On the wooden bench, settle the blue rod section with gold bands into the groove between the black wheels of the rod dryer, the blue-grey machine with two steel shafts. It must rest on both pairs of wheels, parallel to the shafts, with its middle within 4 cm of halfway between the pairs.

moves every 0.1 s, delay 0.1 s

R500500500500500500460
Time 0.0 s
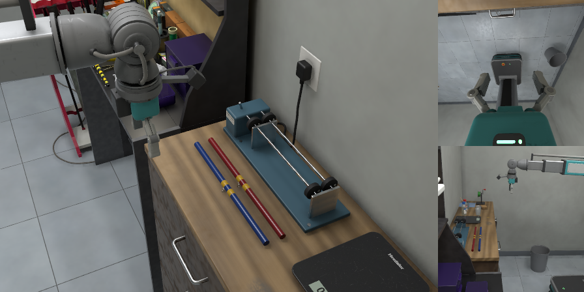C540 R471630412501600501544500410070e447581404

R502500502500498500460
R505500505500494500460
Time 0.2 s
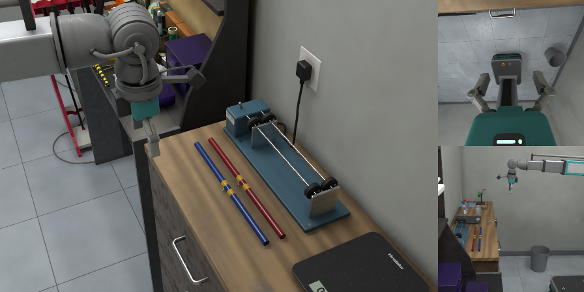C540 R472630412501600501544500410069e447581404

R510500510500489500460
R513500513500485500500
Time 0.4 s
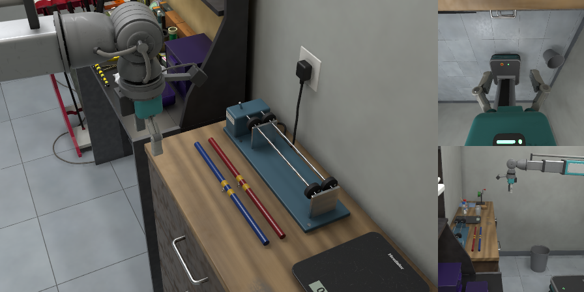C540 R473630414501600501549500413058e448581405

R515500515500483500500
R516500516500482500500
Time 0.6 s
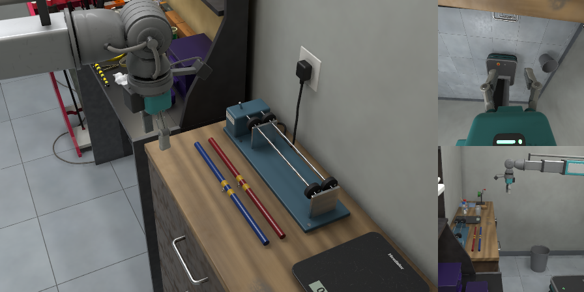C540 R476630417501600501560500420040e451581407

R516500516500482500500
R516500516500482500500
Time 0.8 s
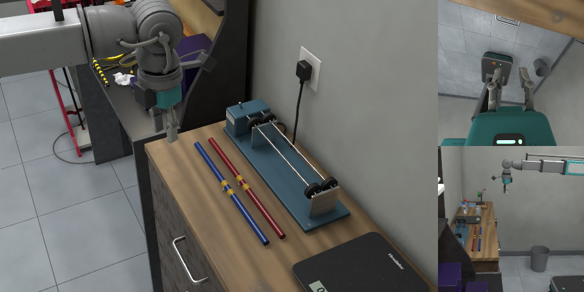C540 R480630421500600501570500429028e455581410

R515500515500482500500
R515500516500483500500
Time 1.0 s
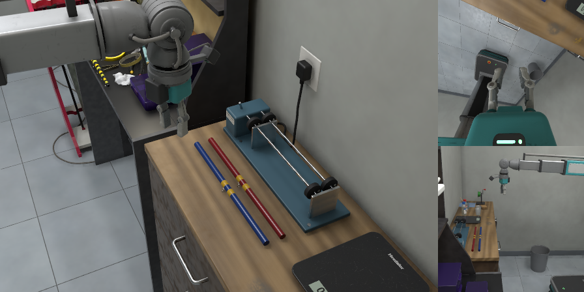C540 R483630424500600500579500439028e458581414

R516500516500483500500
R516500516500482500500
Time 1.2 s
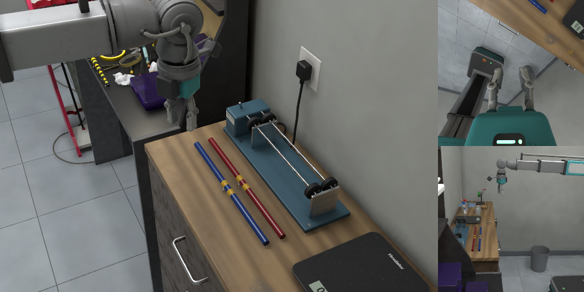C540 R486630428500600500586500449028e462581417

R516500515500482500500
R516500515500482500500
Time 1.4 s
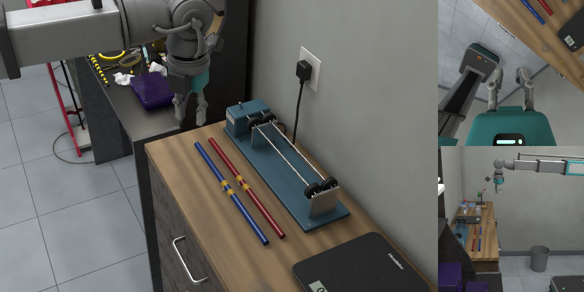C540 R490630431500600500592500462028e466581420

R516500515500483500500
R516500516500483500500
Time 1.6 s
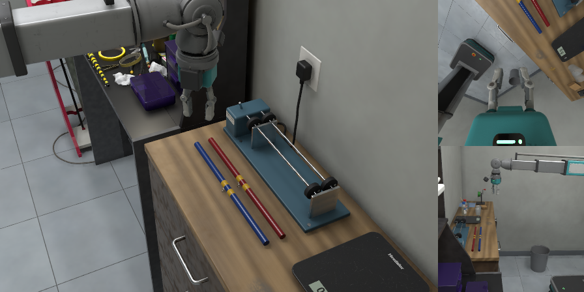C540 R493630434500600500597500475028e469581423

R515500516500482500500
R515500516500482500500
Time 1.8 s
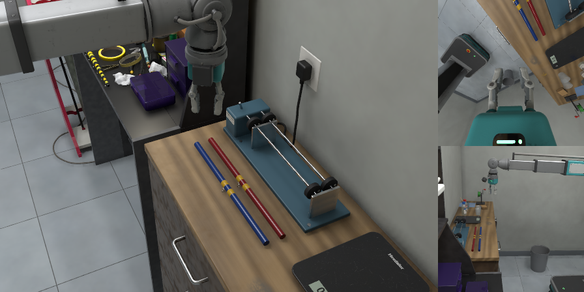C540 R497630438500600500599500487028e473581426

R516500515501482500500
R516500515501482500500
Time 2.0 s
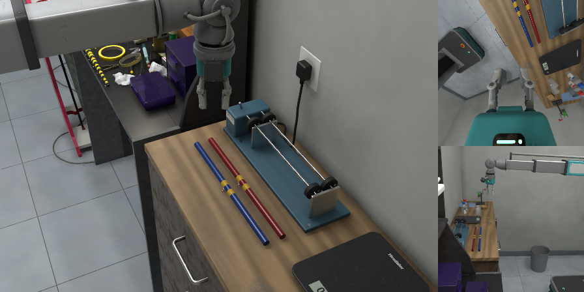C540 R500630441500600500600500501028e476581430

R516500515500483500500
R516500516500483500500
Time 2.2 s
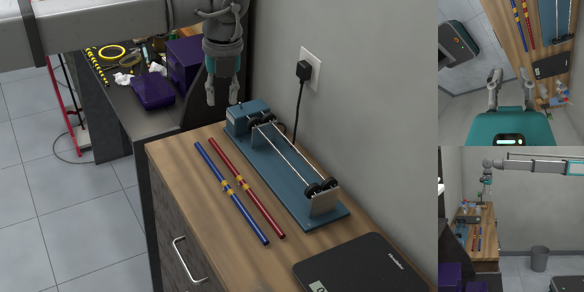C540 R504630445500600500599500515028e480581433

R515500515500483500500
R514500513500484500500
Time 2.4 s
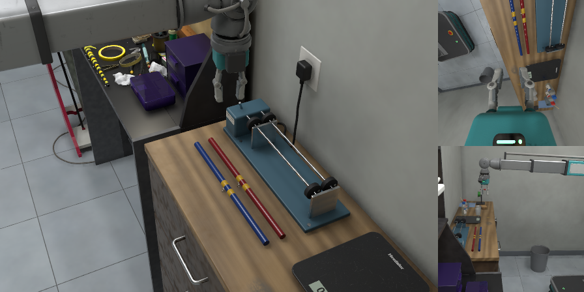C540 R507630448500600500596500527028e484581436

R511500511500488500500
R508500508500492500500
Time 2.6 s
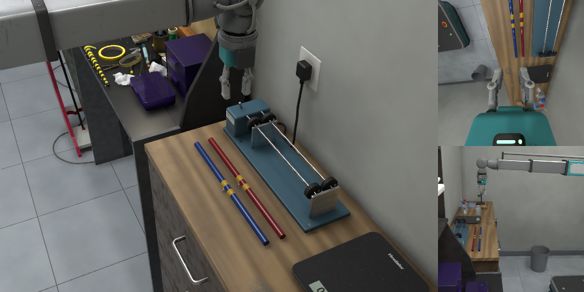C540 R510630451500600500592500538028e487581439

R504500504500495500500
hold
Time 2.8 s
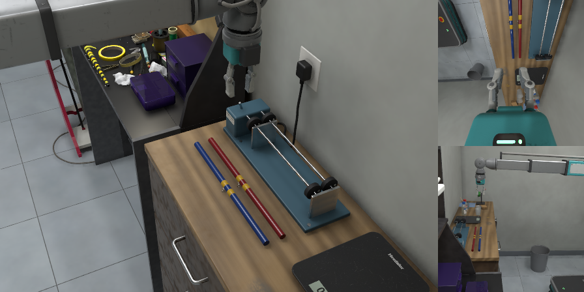C540 R512630452500600500590500543028e489581441

hold
R500500500
R500502500
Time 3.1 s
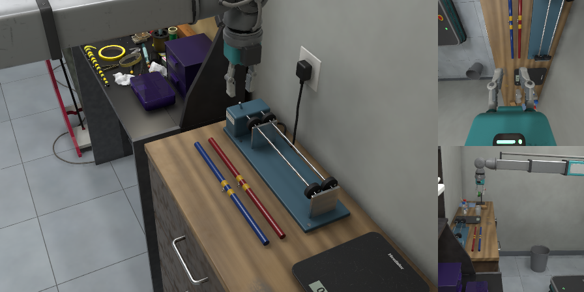C540 R512630452500600500590500544028e489581441

R500507500e499507500
R500511500e499512500
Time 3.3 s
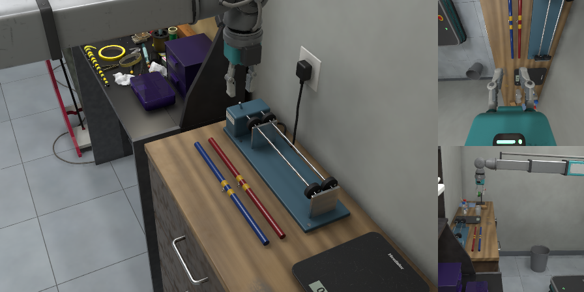C540 R512630452500600500590500544028e489581441

R500516500e499516500
R500520500e499520500
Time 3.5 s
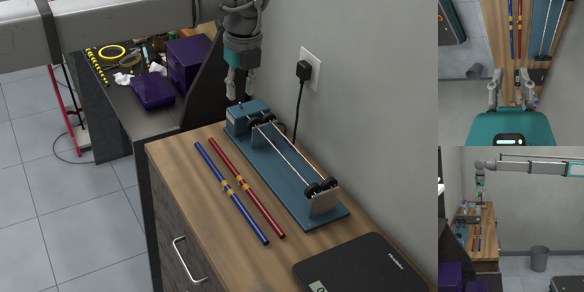C540 R512633452500600500590500544028e489584441

R500523500e499522500
R500527500e499522499
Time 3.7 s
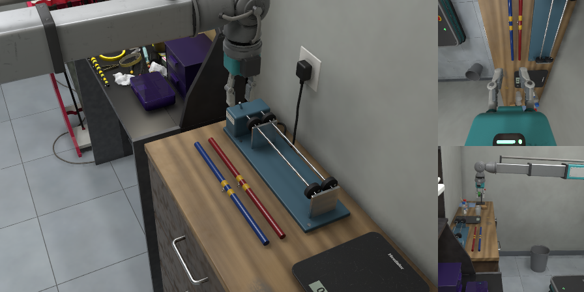C540 R512637452500600500590500544028e489588441

R500529500e499522499
R500529500e499522499
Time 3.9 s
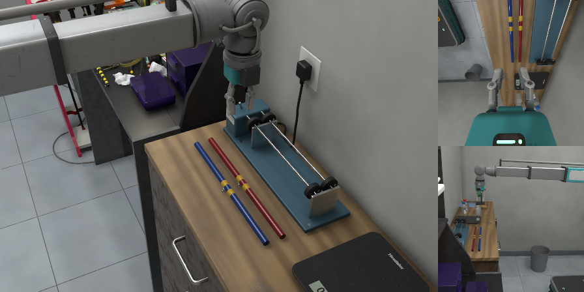C540 R512642452500600500590500544028e489593441

R500528500e499522499
R500529500e499522499
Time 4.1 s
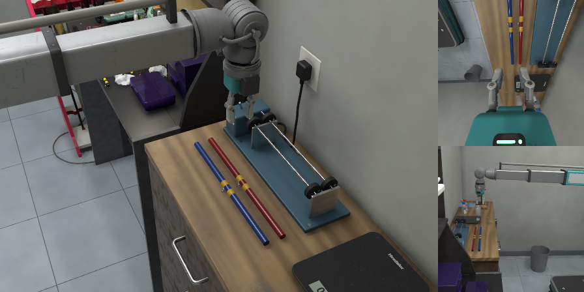C540 R512647452500600500590500544028e489598441

R500529500e499522499
R500529500e499522499
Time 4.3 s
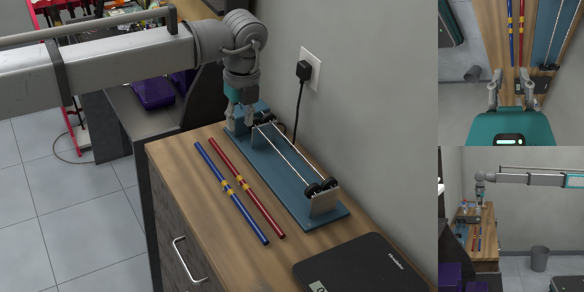C540 R512652452500600500590500544028e489603441

R499528499e499522499
R499528499e499522499
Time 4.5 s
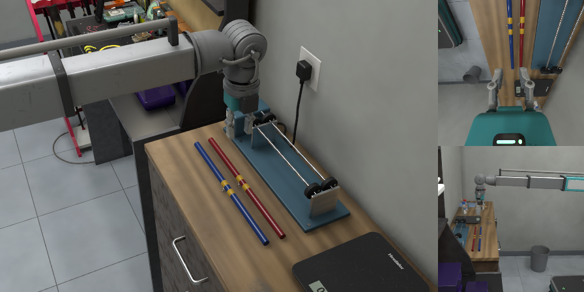C540 R512657452500600500590500544028e489608441

R500528500e499522500
R500528500e500522500
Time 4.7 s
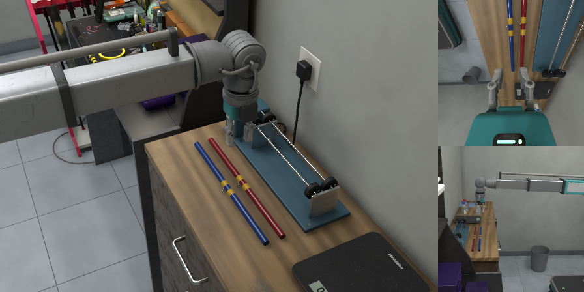C540 R512662452500600500590500544028e489613441

R500528500e499522500
R500528500e499522500
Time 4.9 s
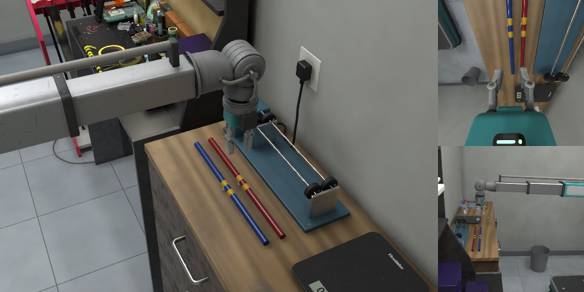C540 R512667452500600500590500544028e489618441

R500529500e499522500
R500528500e499522500
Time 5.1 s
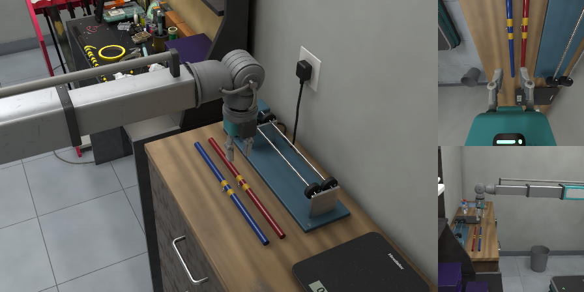C540 R512672452500600500590500544028e489623441

R500528500e499522500
R500528500e499522500
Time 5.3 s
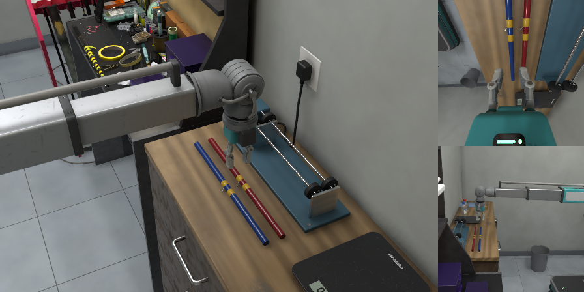C540 R512677452500600500590500544028e489628441

R500529500e499522500
R500528500e499522500
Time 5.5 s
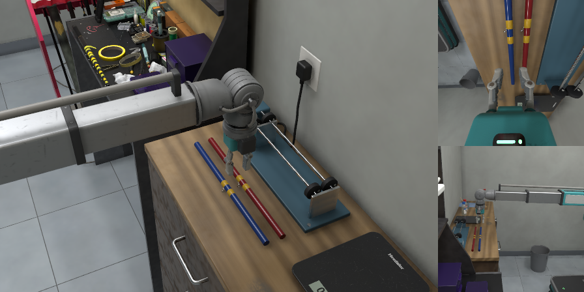C540 R512682452500600500590500544028e489633441

R500528500e499522500
R500527500e499522500
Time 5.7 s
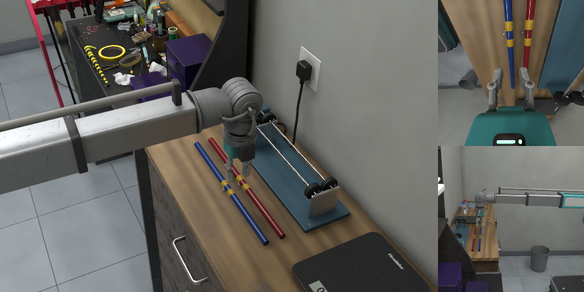C540 R512687452500600500590500544028e489638441

R500524500e499522500
R500520500e499520500
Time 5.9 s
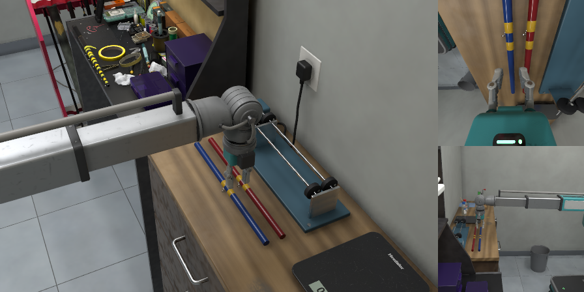C540 R512692452500600500590500544028e489643441

R499514500e499514500
R499507500e499507500
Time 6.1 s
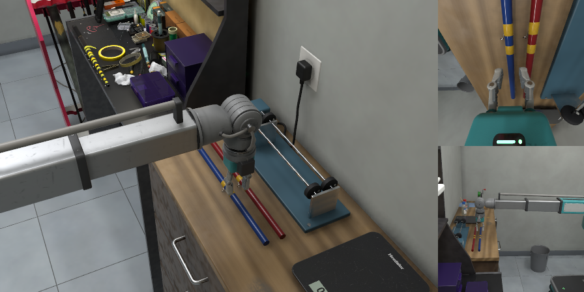C540 R512697452500600500590500544028e489648441

hold
hold
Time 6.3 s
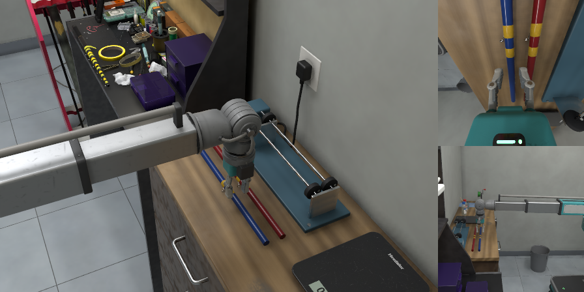C540 R512699452500600500590500544028e489650441

hold
R500502500
R500509500e500509499
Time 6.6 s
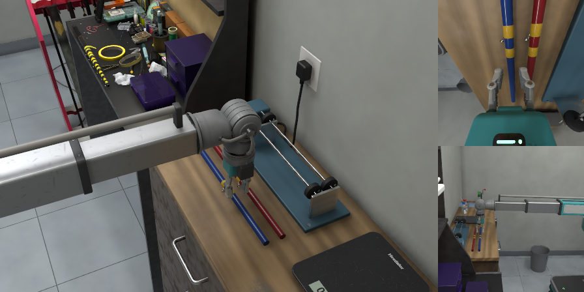C540 R512698452500600500590500544028e489650441

R500515500e500516499
R500516500e499516499
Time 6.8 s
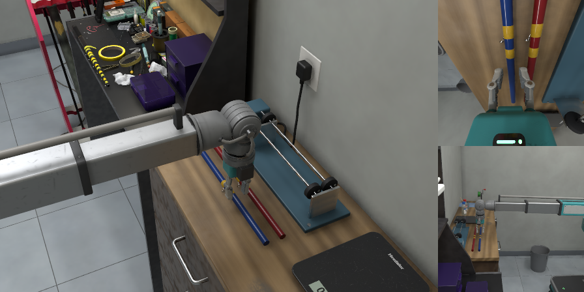C540 R512700452500600500590500544028e489651441

R500510500e499510499
hold
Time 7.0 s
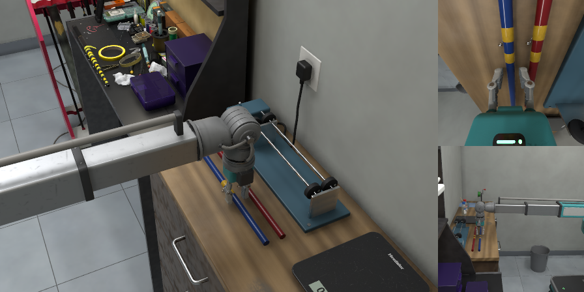C540 R512704452500600500590500544028e489655441

hold
R500499499500500499473
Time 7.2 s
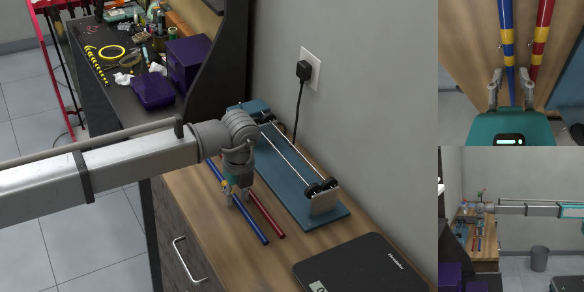C540 R512705452500600500590500544028e489656441

hold
R500500500500500500500
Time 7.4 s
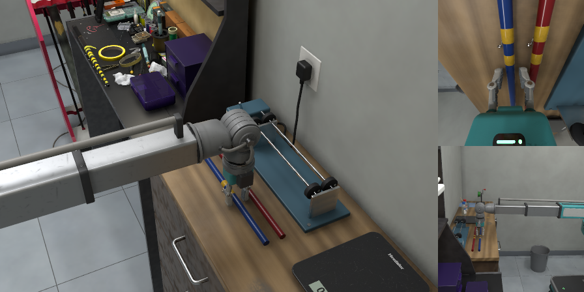C540 R512705452500600500590500544028e489656441

hold
hold
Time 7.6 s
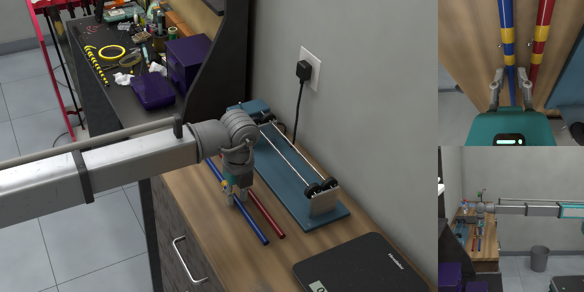C540 R512705452500600500590500544018e489656441

hold
hold
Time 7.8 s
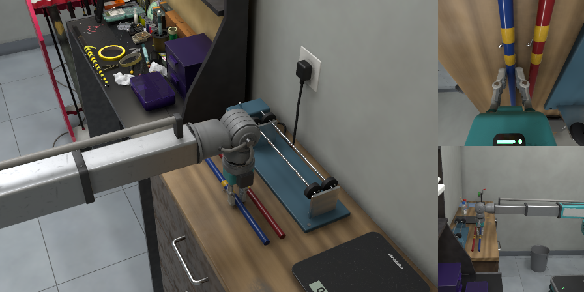C540 R512705452500600500590500544014e489656441

hold
R500499500
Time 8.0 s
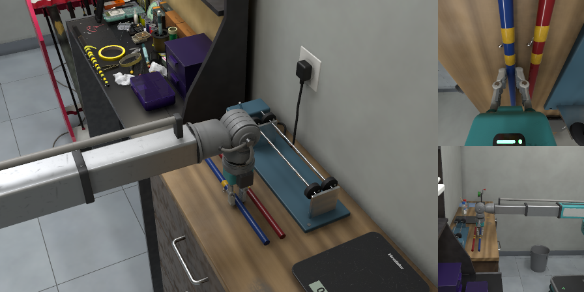C540 R512705452500600500590500544014e489656441

R500495500e500495500
R500488500e500489500
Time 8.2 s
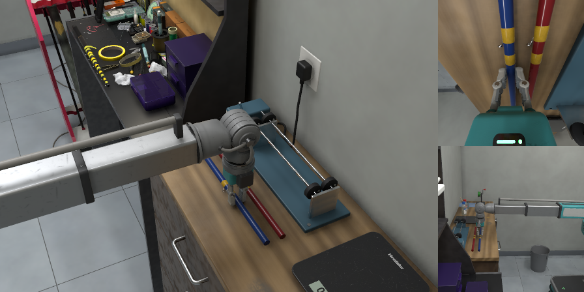C540 R512704452500600500590500544014e489656441

R500480500e500482500
R500474500e500478500
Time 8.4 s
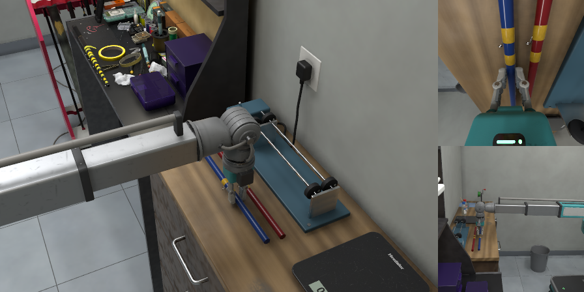C540 R512702452500600500590500544014e489653441

R499470500e500477500
R499470500e500478499
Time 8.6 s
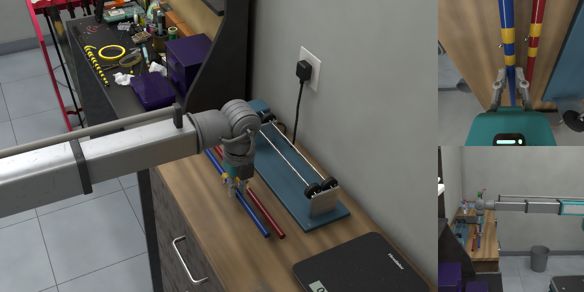C540 R512697452500600500590500544014e489649441

R500471500e500478499
R500471500e501478499
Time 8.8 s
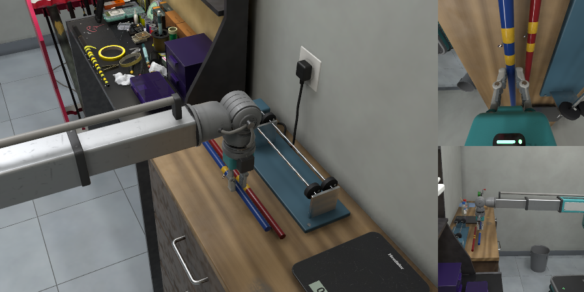C540 R512692452500600500590500544014e489643441

R500471499e500478499
R500471499e500478499
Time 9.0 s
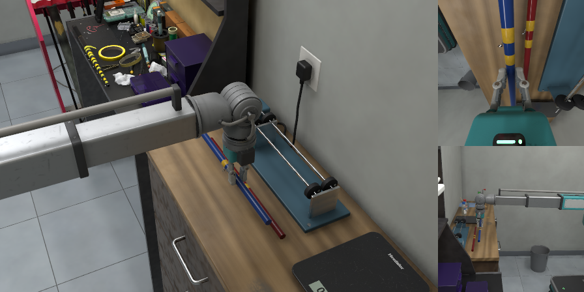C540 R512687452500600500590500544014e489638441

R500473500e500478500
R500478500e500478500
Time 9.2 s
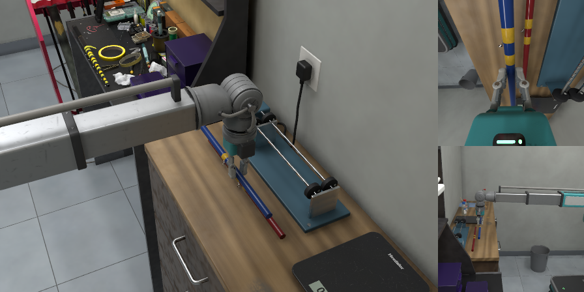C540 R512682452500600500590500544014e489633441

R500486500e500487500
R500496500
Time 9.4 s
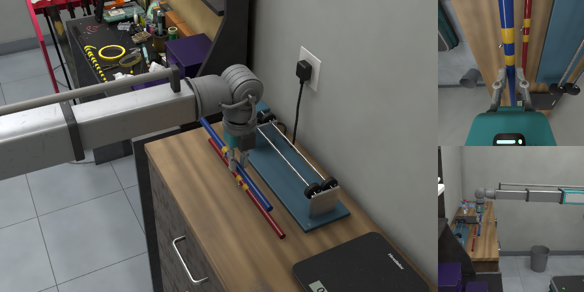C540 R512677452500600500590500544014e489629441

hold
hold
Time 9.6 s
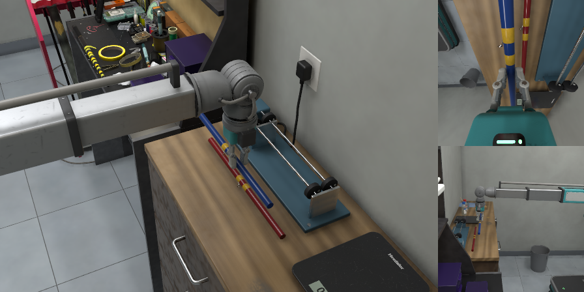C540 R512676452500600500590500544014e489627441

hold
R509500503
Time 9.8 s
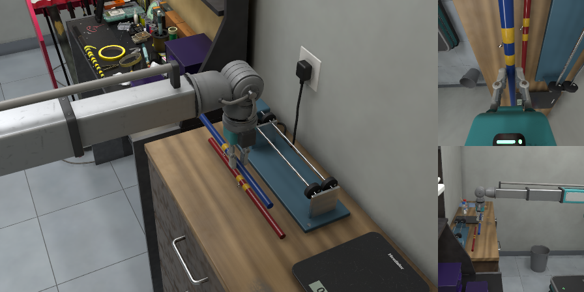C540 R512676452500600500590500544014e489628441

R520500508
R532500512
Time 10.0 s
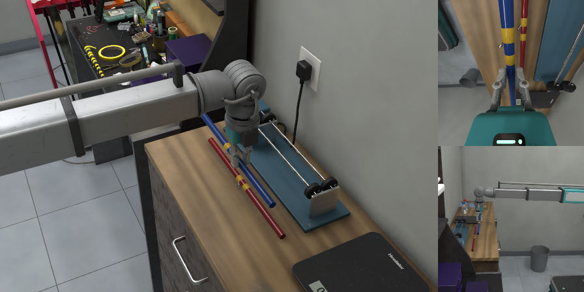C540 R514676453500600500590500544014e490628441

R540500515
R544500517500499500500
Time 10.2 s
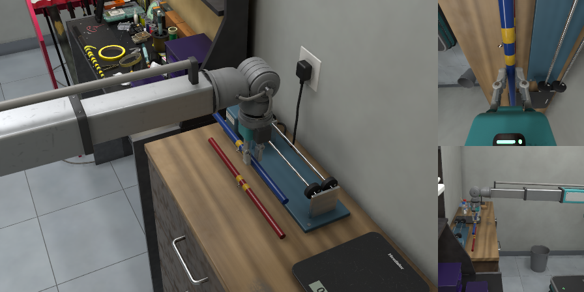C540 R522676456500600500590500544014e497628444

R544500517
R540500515
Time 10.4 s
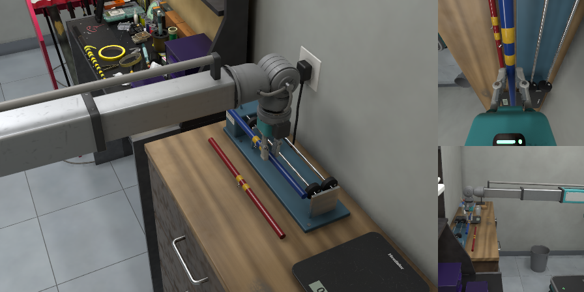C540 R531677460500600500590500544014e507628448

R535500513
R527500510
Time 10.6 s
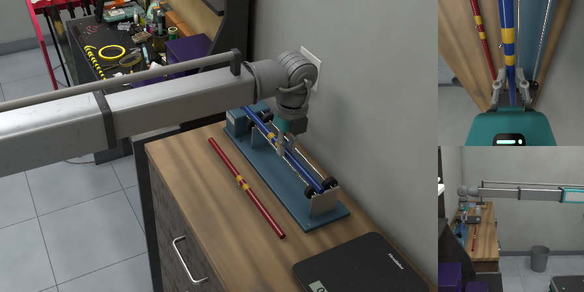C540 R540676463500600500590500544014e516628451

R518500507
R508499503
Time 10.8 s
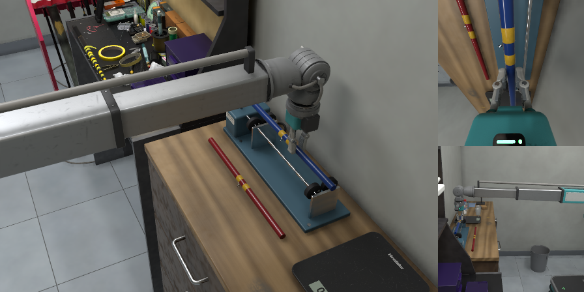C540 R545677465500600500590500544014e522628454

R502499501
hold
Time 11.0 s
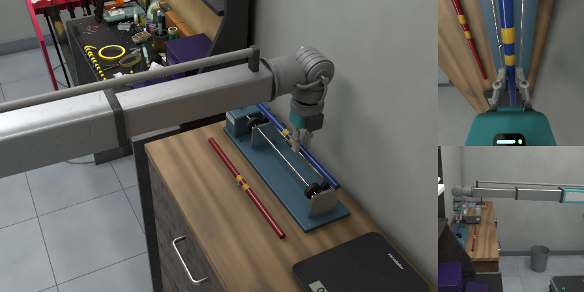C540 R547677466500600500590500544014e524628454

hold
R500502500
R500508500e500509500
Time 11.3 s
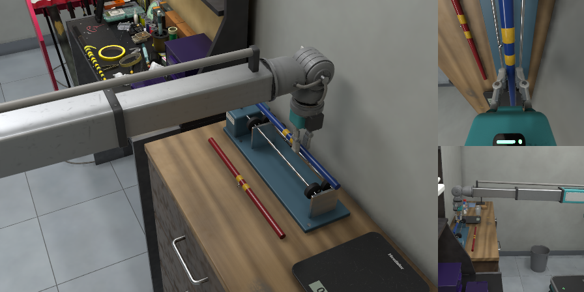C540 R547677466500600500590500544014e524628454

R500515500e500516500
R500518500e500518500
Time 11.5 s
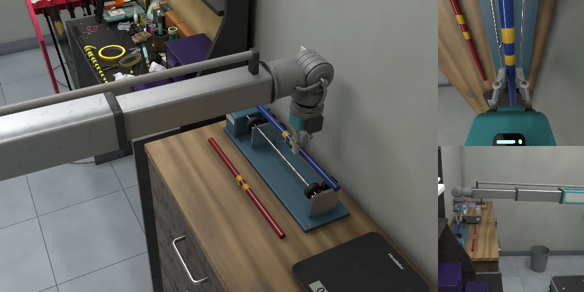C540 R547679466500600500590500544014e524629454

R500514500e500514500
hold
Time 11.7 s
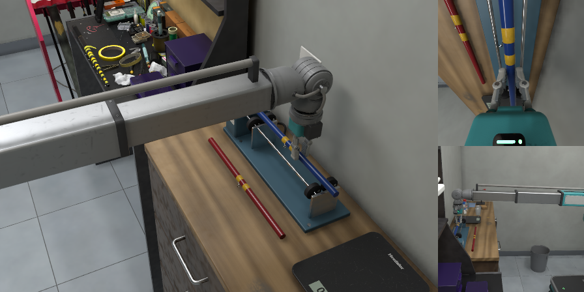C540 R547683466500600500590500544014e524633454

hold
hold
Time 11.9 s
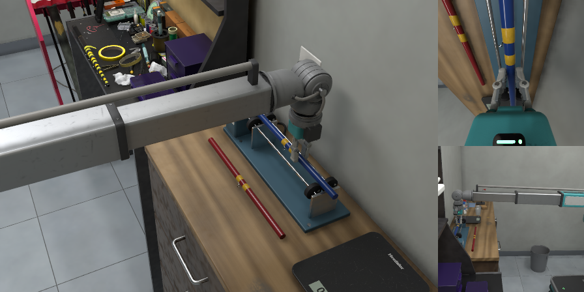C540 R547684466500600500590500544014e524635454

hold
hold
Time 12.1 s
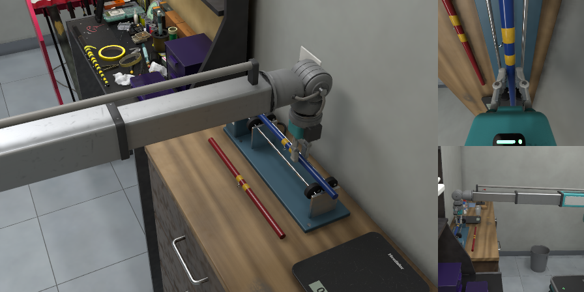C540 R547684466500600500590500544014e524635454

R500500500500500500535
hold
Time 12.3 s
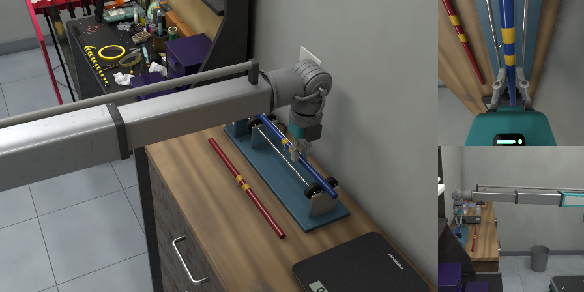C540 R547684466500600500590500544014e524635454

hold
hold
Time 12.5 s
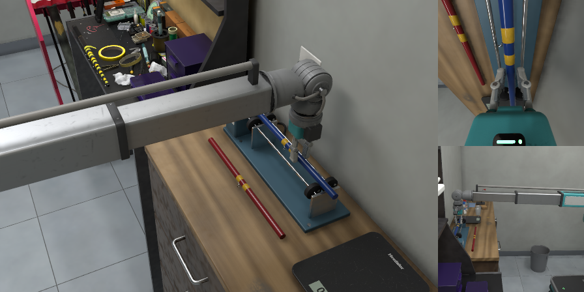C540 R547684466500600500590500544023e524635454

hold
hold
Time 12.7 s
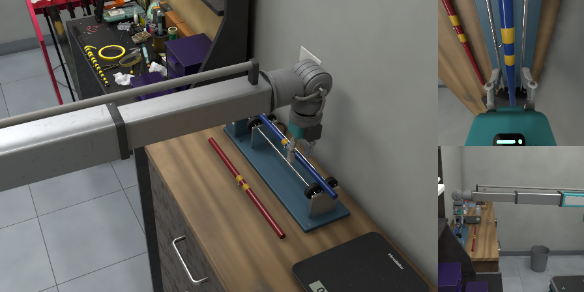C540 R547684466500600500590500544039e524635454

hold
hold
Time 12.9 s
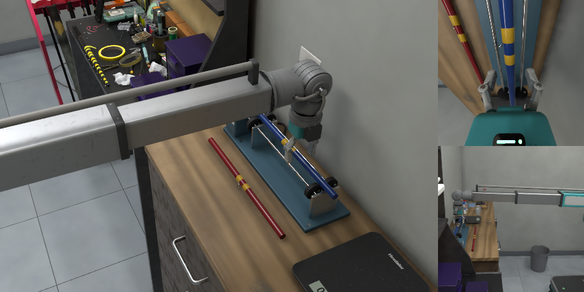C540 R547684466500600500590500544049e524635454

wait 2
R499499500
R499494500e500494500
R500486500e500487500
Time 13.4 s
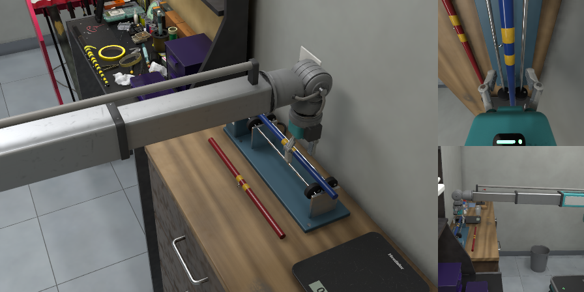C540 R547684466500600500590500544049e524635454

R500478500e500480500
R500472500e500478500
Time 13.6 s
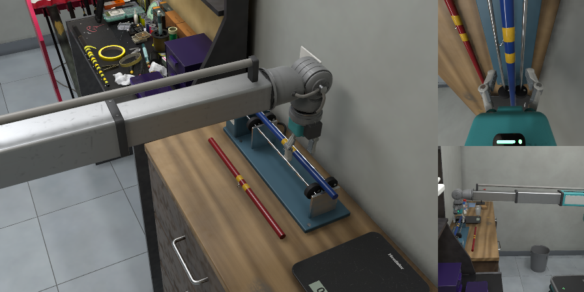C540 R547681466500600500590500544049e524632454

R500470500e500478499
R500470500e500478499
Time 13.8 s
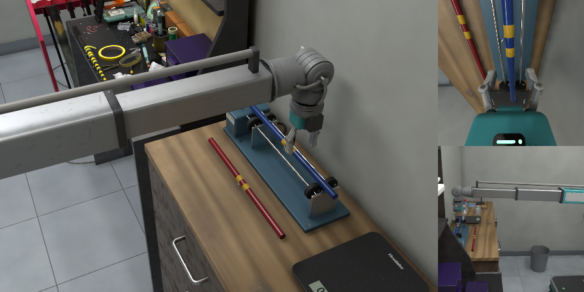C540 R547676466500600500590500544049e524627454

R500471500e500478499
R500471500e500478499
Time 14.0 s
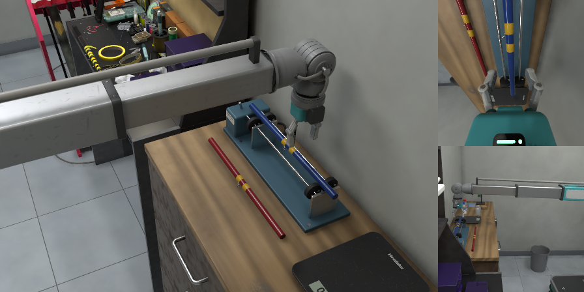C540 R547671466500600500590500544049e524622455

R500474500e500478499
R499481500e499481499
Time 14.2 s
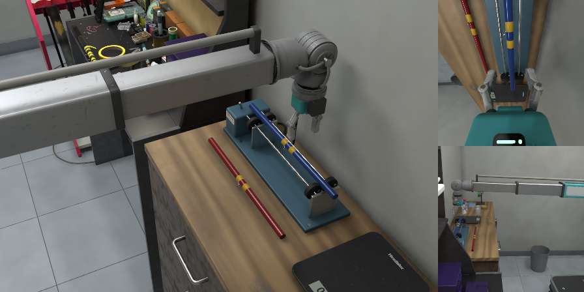C540 R547666466500600500590500544049e524617455

hold
hold
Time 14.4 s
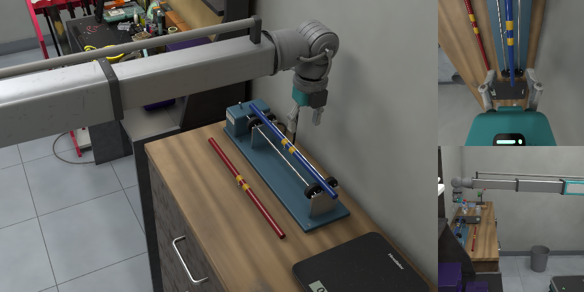C540 R547661466500600500590500544049e524613454

hold
hold
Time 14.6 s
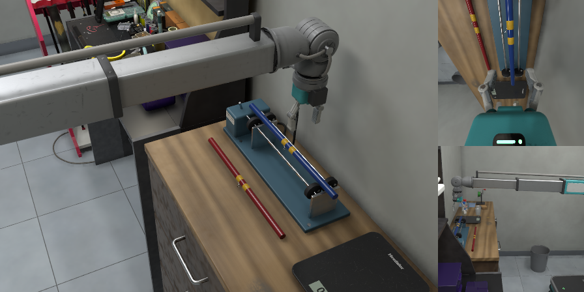C540 R547661466500600500590500544049e524612455

R500499500
hold
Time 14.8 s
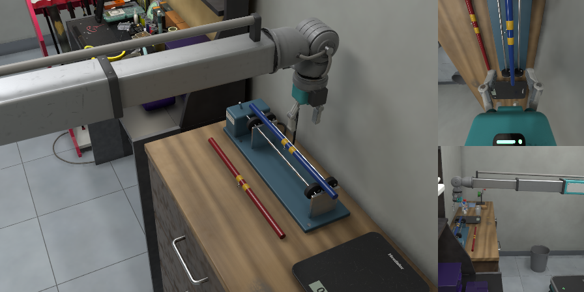C540 R547661466500600500590500544049e524612455

hold
hold
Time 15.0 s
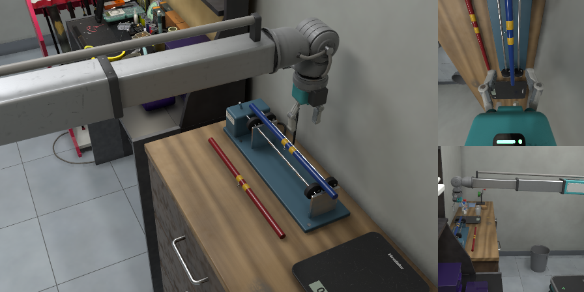C540 R547661466500600500590500544049e524612455

hold
hold
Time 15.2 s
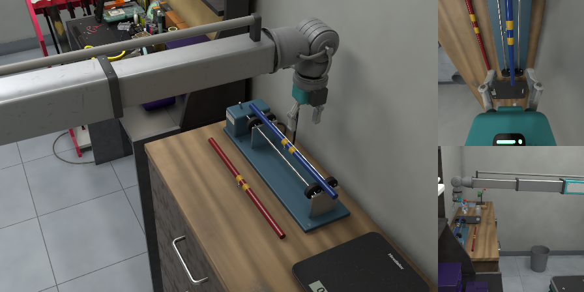C540 R547661466500600500590500544049e524612455

hold
hold
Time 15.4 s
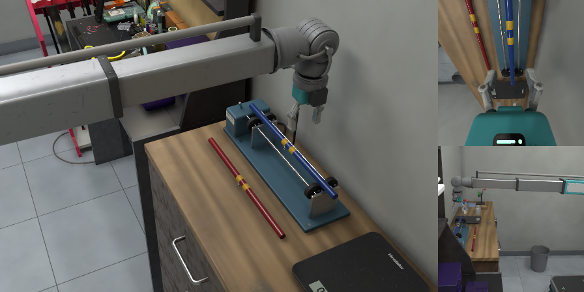C540 R547661466500600500590500544049e524612455

done
